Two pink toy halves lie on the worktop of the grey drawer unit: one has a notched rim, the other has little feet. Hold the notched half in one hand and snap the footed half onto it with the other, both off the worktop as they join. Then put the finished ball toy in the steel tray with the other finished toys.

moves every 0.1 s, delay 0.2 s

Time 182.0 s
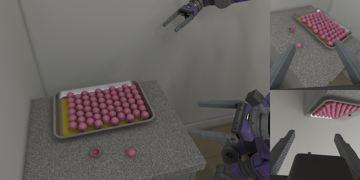C538 R544613524426544450553494415080e666553491 L542609365424539552542469585080e638551416

hold
R500496500 L499497500
R499488501e499489500 L499489501e499490501
R498479501e498478501 L499480501e497479501
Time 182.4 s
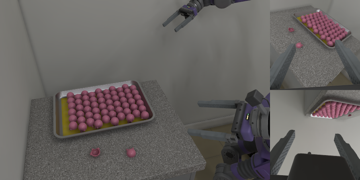C538 R544612524426544450553494415080e666553491 L542608365424539552542469585080e638551416

R497475502500500501500e497472501 L497476501500500501500e495473500
R497479502e497473501 L497479502e494475500
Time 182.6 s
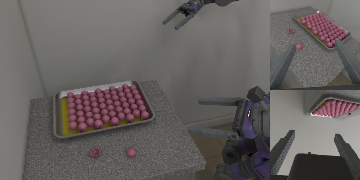C538 R544606524425544450553494415080e665548491 L542603365424539552542469585080e637547417

R500484500e497475502 L500483500e493476500
R504492498500500499500e497481502 L503491498500500499500e493482499
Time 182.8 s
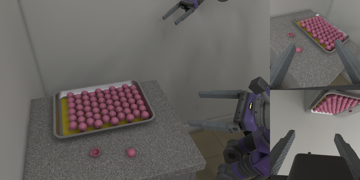C538 R543602524425543450553494415080e665542491 L541599366424538552542469585080e636541417

R503501498 L503499498
hold
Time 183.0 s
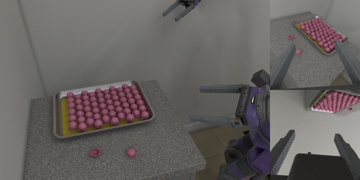C538 R544599524425543450553494415080e664540492 L541596365424538552542469585080e636538417

hold
hold
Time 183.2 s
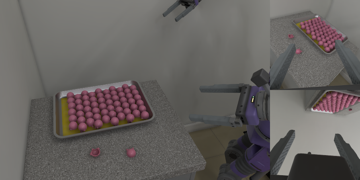C538 R544601524425544450553493415080e664537492 L541597365424539552542469585080e634536417

hold
R494505486504495501494 L484509503498501500493
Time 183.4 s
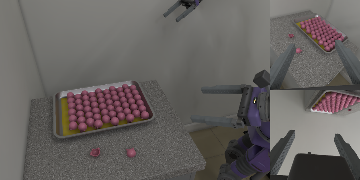C538 R545600524425544450553494415080e664537492 L542597364424539552542469585080e634536417

R491509470508490504488 L471519504497502501487
R491510462511488505500 L463525503496503501500
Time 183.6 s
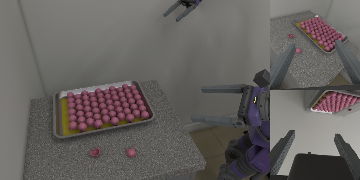C538 R544600523426544450554495416080e664538492 L541597365424539552542469585080e635537417

R491510462512487505484 L460527502496504501482
R490510464511486506500 L458527504495504502500
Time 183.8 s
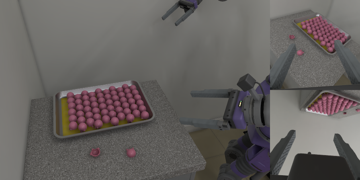C538 R541603513430546446563505422068e663537491 L532603366425540553545472585067e630536409

R490511466511486506494 L457527505494504502493
R491510467511487505500 L457528505494504502500
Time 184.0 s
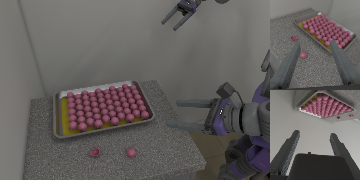C538 R540605507432548444568512428062e663538491 L525608366426541554547475584060e628536405

R492509467511487505493 L458528504494504502500
R492509467511487506500 L458528504494505502500
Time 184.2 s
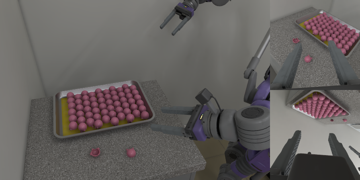C538 R537608498437551441576523439056e661538490 L513616368428542554551480584053e617538396

R492509469512487506500 L458528504494505502500
R492509470512486505500 L458528504494504502500
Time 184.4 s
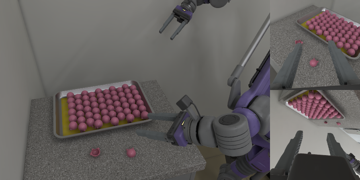C538 R536610490441553439580531449049e659538490 L504622369429544555555485582053e610540391

R492509470511486505500 L458528504494504502500
R492508470511487506500 L459529505495504502500
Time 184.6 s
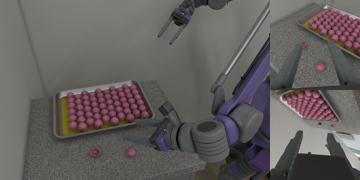C538 R534612484445556438584539461049e658539490 L494628370430545556558490581053e602544387

R492508470511487506500 L460529505495504501500
R492508470511487505500 L465530506495503501500
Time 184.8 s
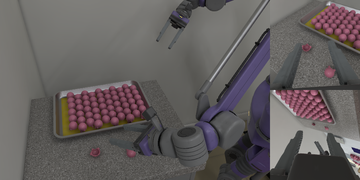C538 R532614477449559438585545473049e656539489 L485635371431546556561494579053e594549383

R493509471511487505500 L471530507496503501500
R493509472511487506500 L479529508497502501500
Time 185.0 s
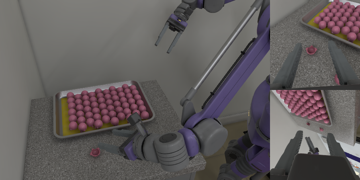C538 R530615472452562438585549482049e655539489 L479640372433548556562496578053e590552382

R493508472511486506500 L486525507498501501500
R493507472511486505500 L493514505
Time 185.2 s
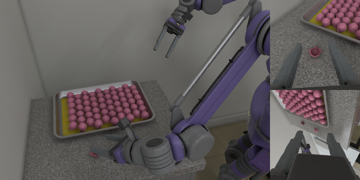C538 R528618464456566439584555499049e651540488 L472648374433548557564499577053e582559380

R493508472511487505500
R493508472511487506500
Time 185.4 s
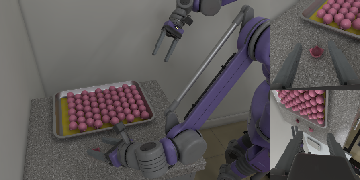C538 R527620458460570440581557512049e648541486 L470652376433548557565500576053e579561380

R493508472512487506500
R492508471512487505500
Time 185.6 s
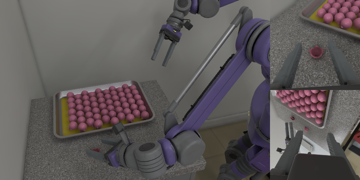C538 R525622452463573443576559525049e646542485 L470652376433549557565500576053e579561380

R492508471511487505500
R492508472511487506500
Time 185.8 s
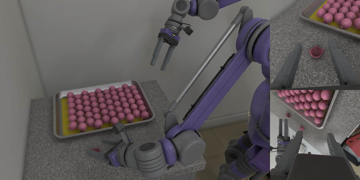C538 R523623446465577446571559538049e643543483 L470651376433549556565500576053e579561380

R493509472511487506500 L500500500
R493509472511487505500
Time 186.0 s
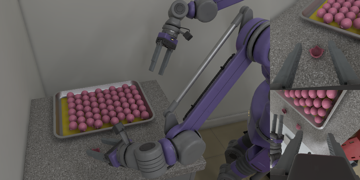C538 R522625439467580449564558550049e640545481 L470651376433549556565500576053e579561380

R493508472511487505500
R492508471511487506500
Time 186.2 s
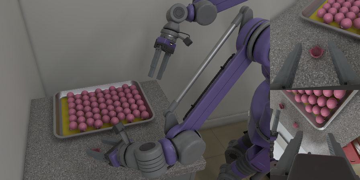C538 R521627435468582452558557558049e639545480 L470651376433549556565500576053e579561380

R492508471511486506500
R492508471512486506500
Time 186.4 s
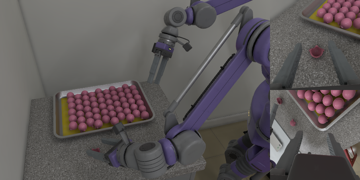C538 R518629427470585457547553571049e635548476 L470652375433549556565500576053e579561380

R492509470512487506500
R492509469511487505500
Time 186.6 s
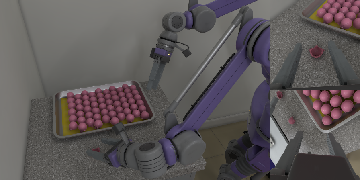C538 R517631421470587461537548580049e632550472 L470651376433549556565500576053e579561380

R492509469511487505500
R492509470511487506500
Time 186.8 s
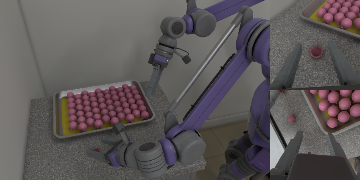C538 R515633414471589466527542587049e628553468 L470651375433549556565500576053e579561380

R492510469511487506500
R491510468511487506500
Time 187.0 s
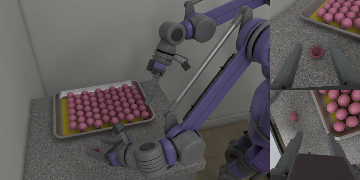C538 R513635407470591471516535592049e626556464 L470651376433549556565500576053e579561380

R491510467511487506500
R491511466511487505500
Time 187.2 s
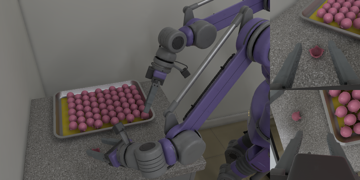C538 R511637400469592476505527596049e623560459 L470651376433549556565500576053e579561380

R490513466512487505500
R488519468511487506500
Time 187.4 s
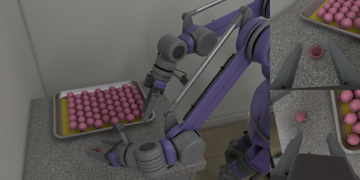C538 R509639393467592480494519598049e620565454 L470651376433549556565500576053e579561380

R486523472510487506500
R487526481508490504500
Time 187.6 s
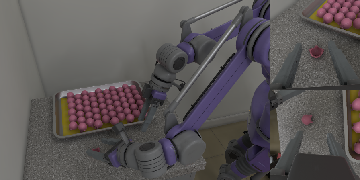C538 R506643385465593485484510598049e617572448 L470651376433549556565500576053e579561380

R489525490505494503500
R493516497503497502500
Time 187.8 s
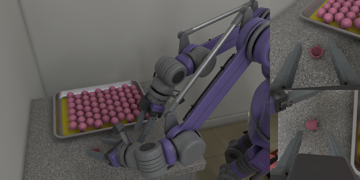C538 R504649381464592488476503597049e614580444 L470652375433549556565500576053e579561380

R498505499
hold
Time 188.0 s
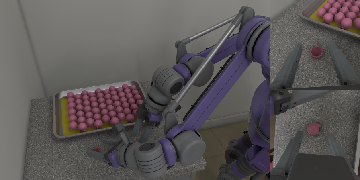C538 R502653380462592490473500596049e612583442 L470652375433549556565500576053e579561380

hold
R497509498500500498500 L497509502
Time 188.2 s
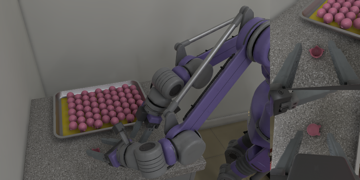C538 R502653380462592490473500596049e612583442 L470651375433549556565500576053e579561380

R495517496500500497500 L494517505500499500500
R493520496 L492519506
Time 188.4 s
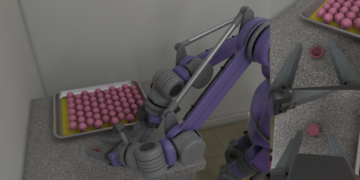C538 R502654379463592490473500596049e612585441 L470653376433548556565500576053e578562379

R494517497500500499500 L493517506
R496514499 L496513505
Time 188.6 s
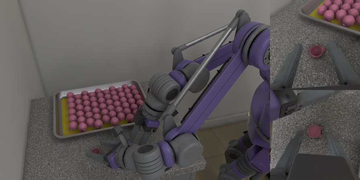C538 R500659378465593490473500596049e610591440 L468657377433548556564500577053e576564379

R497510499 L497509503
R498505499 L498505501
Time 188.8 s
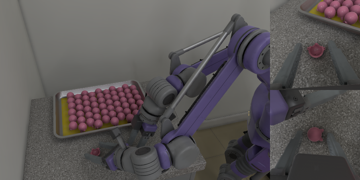C538 R499662378465593490473500596049e609594440 L467660378433548556564500577053e574567379

R499502500
hold
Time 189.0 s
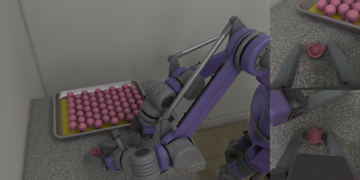C538 R499663378465593490473500596049e608595439 L467661379433548556564500577053e574567379

R500500500500500500460 L500499500500500500460
R500500500500500500460 L500500500500500500460
R500500500500500500460 L500500500500500500460
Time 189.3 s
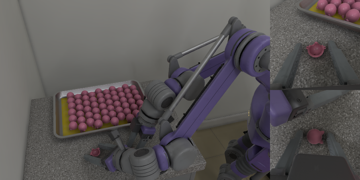C538 R498663378465593490473500596049e608596439 L467661379433549556564500577053e573567379

R500500500500500500462
L500500500500500500462
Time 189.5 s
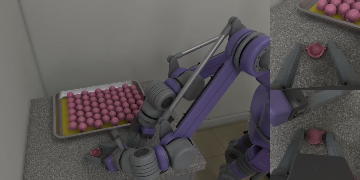C538 R498663378465593490473500596038e608596439 L467661379433548556564500577052e573567379

hold
hold
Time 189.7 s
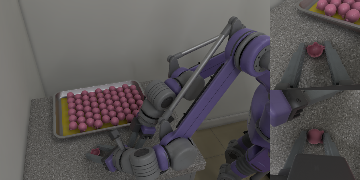C538 R498663378465593490473500596033e608596439 L467661379433549556564500577037e573567379

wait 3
R499487501
R498473502498499501500 L501498500
R494463506494496504500 L503489501499500500500
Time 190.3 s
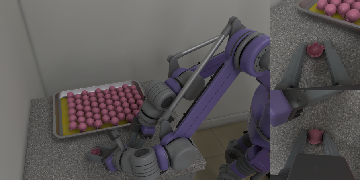C538 R498663378465593490473500596033e608595439 L467661379433548556564500577037e573567379

R490459510491493508500 L506480502498501501500
R487458514489492509500 L512478504495505503500
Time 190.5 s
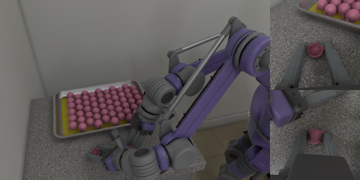C538 R498656379464592487472502596033e609589442 L467661379433549556564500577037e574566379

R485461516488492509500 L518481505491509505500
R484465514489492508500 L520486505489510505500
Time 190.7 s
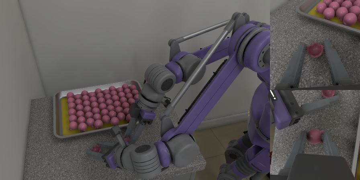C538 R495647381459589479466507594033e611580447 L469656379433549556565503576037e578562381

R485471510492494507500 L521489505489510505500
R491484500495496505500 L522491505490510505500
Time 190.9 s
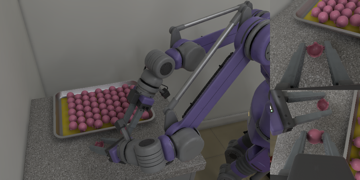C538 R492638385455584468460513591033e612575452 L473652380435551557570511570037e581558382

R496497491497498502500 L522493506490510505500
R499502491 L521494505491509505500
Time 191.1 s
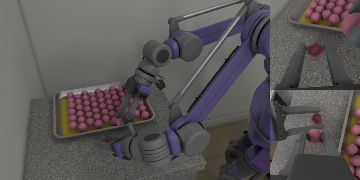C538 R489633387453580462455515588033e612574454 L478650381437553557575519564037e585555384

L518495504493507504500
L511497503496504502500
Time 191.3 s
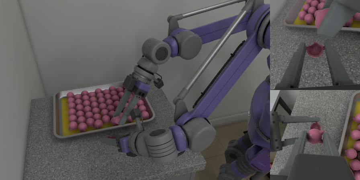C538 R488633384453579460454517587033e612575453 L482648383439555557578527556037e588552385

hold
hold
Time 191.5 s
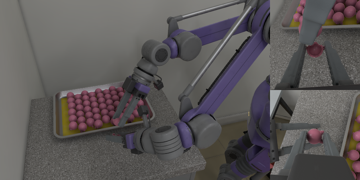C538 R488633384453579460454517587033e612575453 L486647383440556558580532552037e590551386

hold
hold
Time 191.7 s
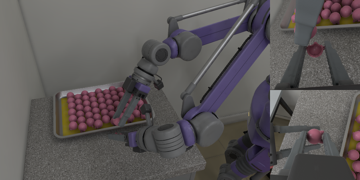C538 R488633384453579460454517587033e612575453 L486647384441556558580532551037e590551386

R501509498500499501500
R501518496500498502500
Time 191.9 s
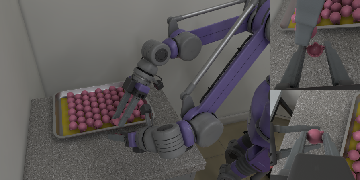C538 R488633384453579460454517587033e612575453 L486647383441556558580532551037e590551386

R500520495
R499519496500499500500
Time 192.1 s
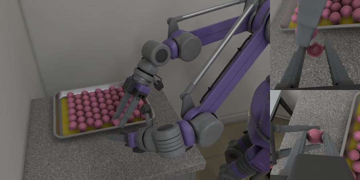C538 R489636383452578460453516587033e612576453 L486647384441556558580532551037e590551386

R498515498
R498511499
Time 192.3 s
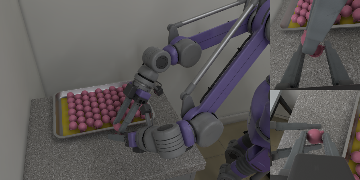C538 R489639382452578459452516587033e612576452 L486647384441556558580532551037e590551386

R499508499
R499505499
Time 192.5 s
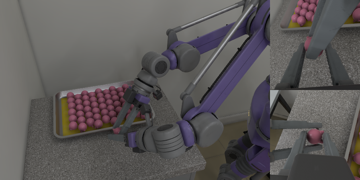C538 R488643382452578459452516586033e610579452 L486647384441556558580532551037e590551386

R499504500
R499504500
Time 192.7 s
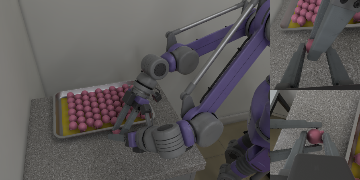C538 R488644382452578459452516586033e610579452 L486647384441556558580532551037e590551386

R499504500
R499504500
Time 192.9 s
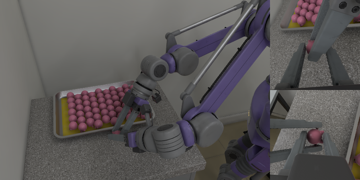C538 R488645382452578459452516586033e610580451 L486647383441556558580532551037e589551386

R499505500
R499505500
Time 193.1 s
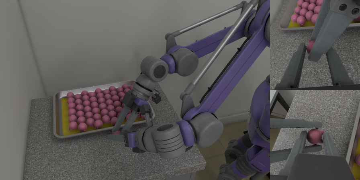C538 R487646382452578459452516586033e610580451 L486647383441556558580532551037e589551386

hold
hold
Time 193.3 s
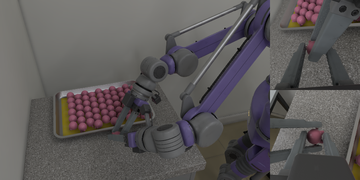C538 R487646381452578459452516586033e610580451 L486648384441557557580532551037e589551386

R500501500
R500499500
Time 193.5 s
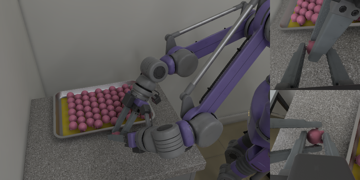C538 R487646382452578459452516586033e610580451 L486648384441557557580532551037e589551386

R501498500
R501498500
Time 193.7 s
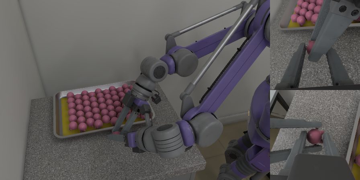C538 R487646382452578459452516586033e610580451 L486647384441556558580532551037e589551386

hold
hold
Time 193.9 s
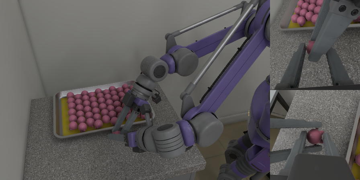C538 R488645382452578459452516586033e610580451 L486647384441556558580532551037e590551386

R500499500500500500510
hold
hold
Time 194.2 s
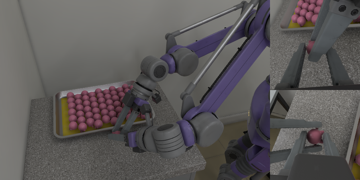C538 R488645382452578459452516586033e610580451 L486647384441556558580532551037e590551386

L500500500
R501498501
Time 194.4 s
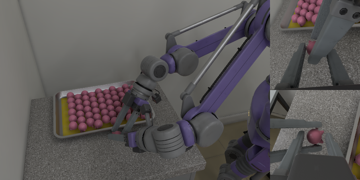C538 R488645382452578459452516586043e610580451 L486647383441556558580532551037e590551386

R507489506
R513478513 L498500501499500500500
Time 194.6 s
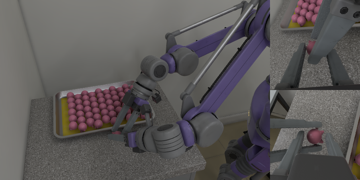C538 R488645382452578459452516586043e610579452 L486647383441556558580532551037e590551386

R515471523500501500500 L491499505497501500500
R513471532500503500500 L482500509494503501500
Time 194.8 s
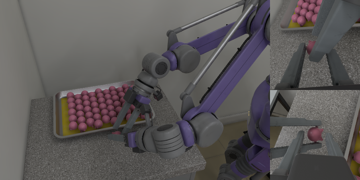C538 R490640384452578459452516586043e613574454 L486647384441556558580532551037e589551386

R502482540500505500500 L480501509489506502500
R491493544500506500500 L482501507486507502500
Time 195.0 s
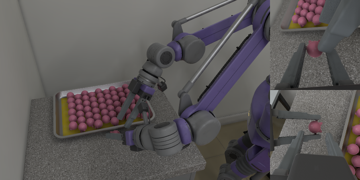C538 R493634391451578460454516587043e617566458 L482647385442559556581534548037e588551387

R485499547500507500500 L484501506484508502500
R484500548500507500500 L486501507484508502500
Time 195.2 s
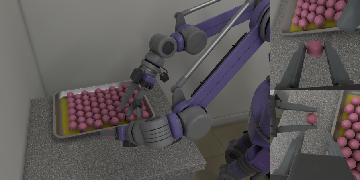C538 R492632401450578462458516589043e618564461 L478647387444563553583540539037e588552389

R484500548500507500500 L487500506484508503500
R484501547500508500500 L487500506484508503500
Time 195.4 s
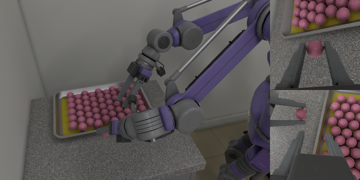C538 R488632411448578465463516591043e618563465 L475647388446569549584546529037e587551391

R484501547500508500500 L487501505484508503500
R484501547500507500500 L487501505484508502500
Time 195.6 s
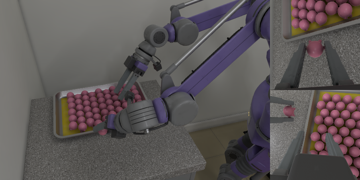C538 R485632422446578468468516593043e617563468 L472647390447573543585550517037e587551393

R484501545500507500500 L487500505484508502500
R485501542500506500500 L487500505484508502500
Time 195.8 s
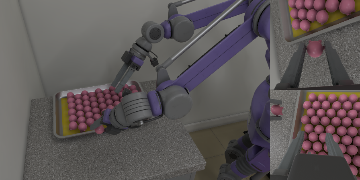C538 R482632432444578471473516595043e616563471 L469648391449577537584553506037e586551394

R488501536501505500500 L487501505484508503500
R490500529501504500500 L488501505484508503500
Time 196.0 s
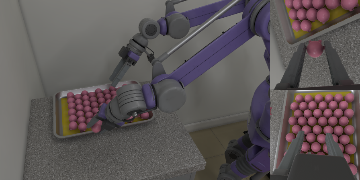C538 R478632441443578473478516596043e615565474 L466648392450581531584555494037e586552396

R494500516 L488500504484508502500
R498500506 L488500504484508502500
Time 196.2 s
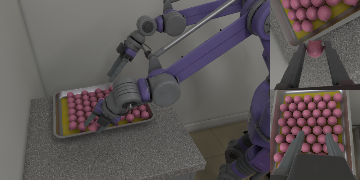C538 R476632448442578476481516597043e614566476 L464648393449583524582555482037e585552398

L488500505484508503500
L488500504485508503500
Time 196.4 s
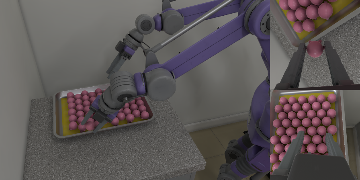C538 R476632450442578476481516597043e614566476 L461648394450585517579553470037e584553400

L488500504484508502500
L487500505484508502500
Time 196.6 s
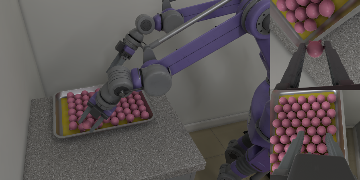C538 R476632450442578476481516597043e614566476 L458648395449585510576551459037e583553401

L487500505484508502500
L487500504484508503500
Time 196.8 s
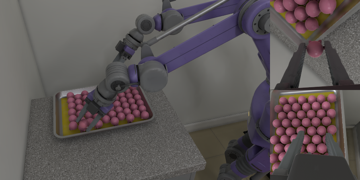C538 R476632449442578476481516597043e614566476 L456648396448585503572546449037e582554403

L487500504484508503500
L487500505484508502500
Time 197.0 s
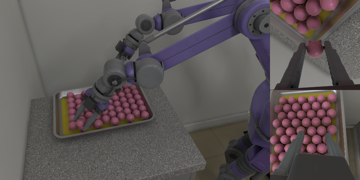C538 R476632449442578476481516597043e614566476 L453648397446584496568541439037e581555405

L487500505484508502500
L486500505484508503500
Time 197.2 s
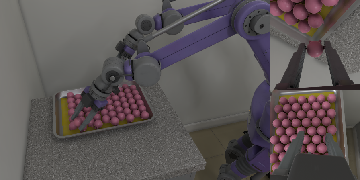C538 R476632449442578476481516597043e614566476 L451648398444583491564536432037e580556406

L486499506484508503500
L486499505484508502500
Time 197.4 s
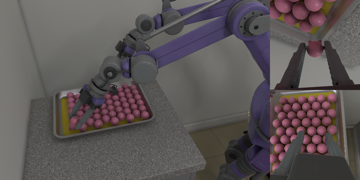C538 R476632449442578476481516597043e614566476 L447648399442579483558526423037e577558408

L485500506485508502500
L484500506485508503500
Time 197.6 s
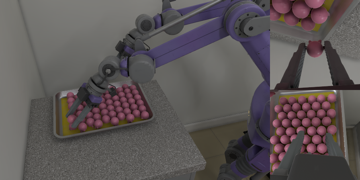C538 R476632449442578476481516597043e614566476 L444648400439576477553517417037e576560410

L482499507487507502500
L482499507489505501500
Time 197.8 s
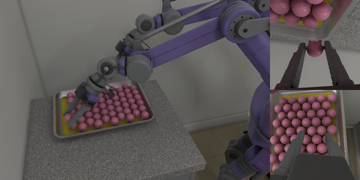C538 R476632449442578476481516597043e614566476 L440648402436572473547508412037e574562412

L489500505494503501500
hold
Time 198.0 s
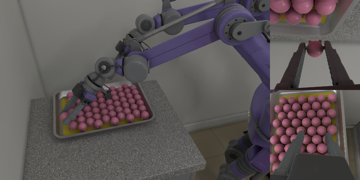C538 R476632449442578476481516597043e614566476 L436648403435569469543501410037e571565413

hold
hold
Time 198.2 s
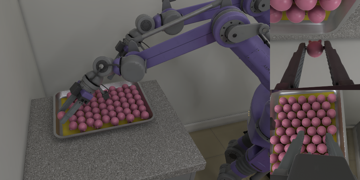C538 R475632449442578476481516597043e614566476 L435648404434568469542500409037e571565413

L499511499
L497521498500499500500
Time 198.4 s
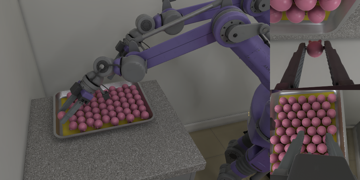C538 R476632449442578476481516597043e614566476 L436648404434568469542500409037e571565413

L497524497
L498522498
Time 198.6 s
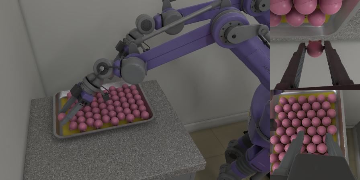C538 R476632449442578476481516597043e614566476 L435652403434568469543500410037e569567413

L499517499
L499512500
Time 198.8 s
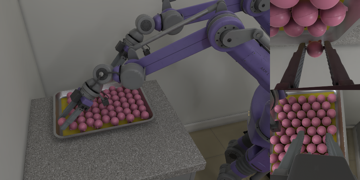C538 R476632449442578476481516597043e614566476 L434657403434568468543500410037e567570414

L500506500
L500502500
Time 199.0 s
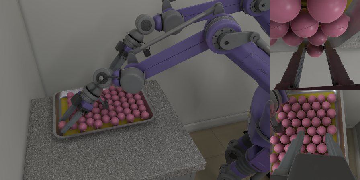C538 R476632449442578476481516597043e614566476 L434660403434568468543500410037e566571414

hold
hold
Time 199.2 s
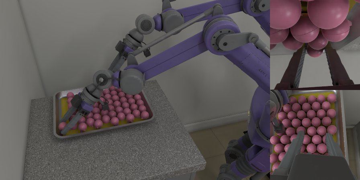C538 R476632449442578476481516597043e614566476 L434660403434568468543500410037e566572414

L500500500500500500511
hold
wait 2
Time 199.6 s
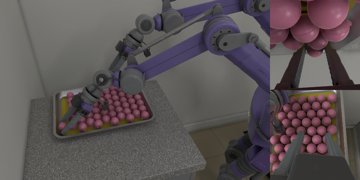C538 R476632449442578476481516597043e614566476 L434660403434568468543500410046e566572414

L503493501
L508482504
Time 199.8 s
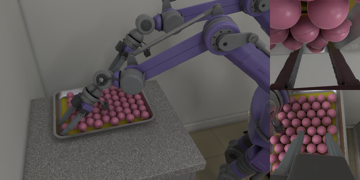C538 R476632449442578476481516597043e614566476 L434660403434568468543500410048e566572414

L514472507
L518464508
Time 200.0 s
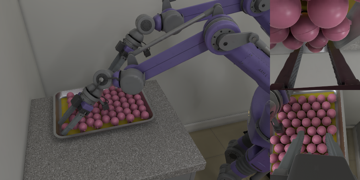C538 R475633449442578476481516597043e614566476 L435658403434568469543500410048e568569414

L518462508
L516466508
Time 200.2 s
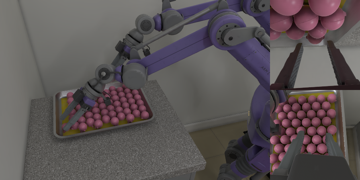C538 R476632449442578476481516597043e614566476 L438651405434568469543500410048e573563414

L511476506
L505489503
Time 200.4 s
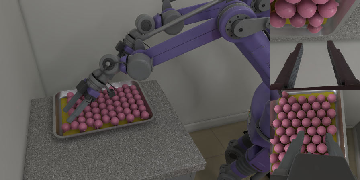C538 R476632449442578476481516597043e614566476 L442645406434568469543500410048e575560414

hold
hold
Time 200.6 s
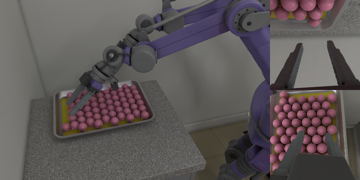C538 R476632449442578476481516597043e614566476 L445638408434568469543500410048e580557414

hold
hold
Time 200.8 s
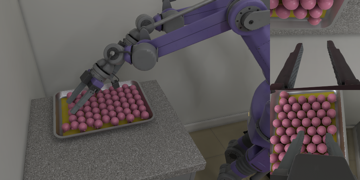C538 R476633449442578476481516597043e614566476 L445638408434568469543500410048e580557414

hold
hold
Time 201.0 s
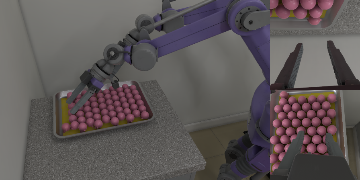C538 R476632449442578476481516597043e614566476 L445638408434568469543500410048e580557414

hold
hold
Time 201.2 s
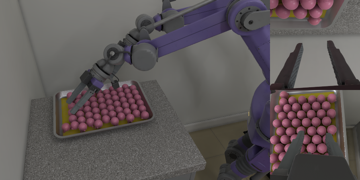C538 R476632449442578476481516597043e614566476 L445638408434568468543500410048e580557414

hold
hold
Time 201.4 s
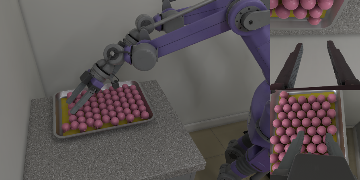C538 R476632449442578476481516597043e614566476 L445639408434568468543500410048e580557414

hold
hold
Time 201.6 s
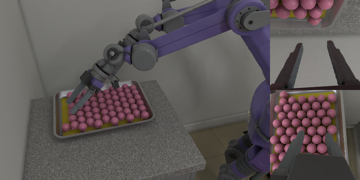C538 R476632449442578476481516597043e614566476 L445639408434568468543500410048e580557414

done
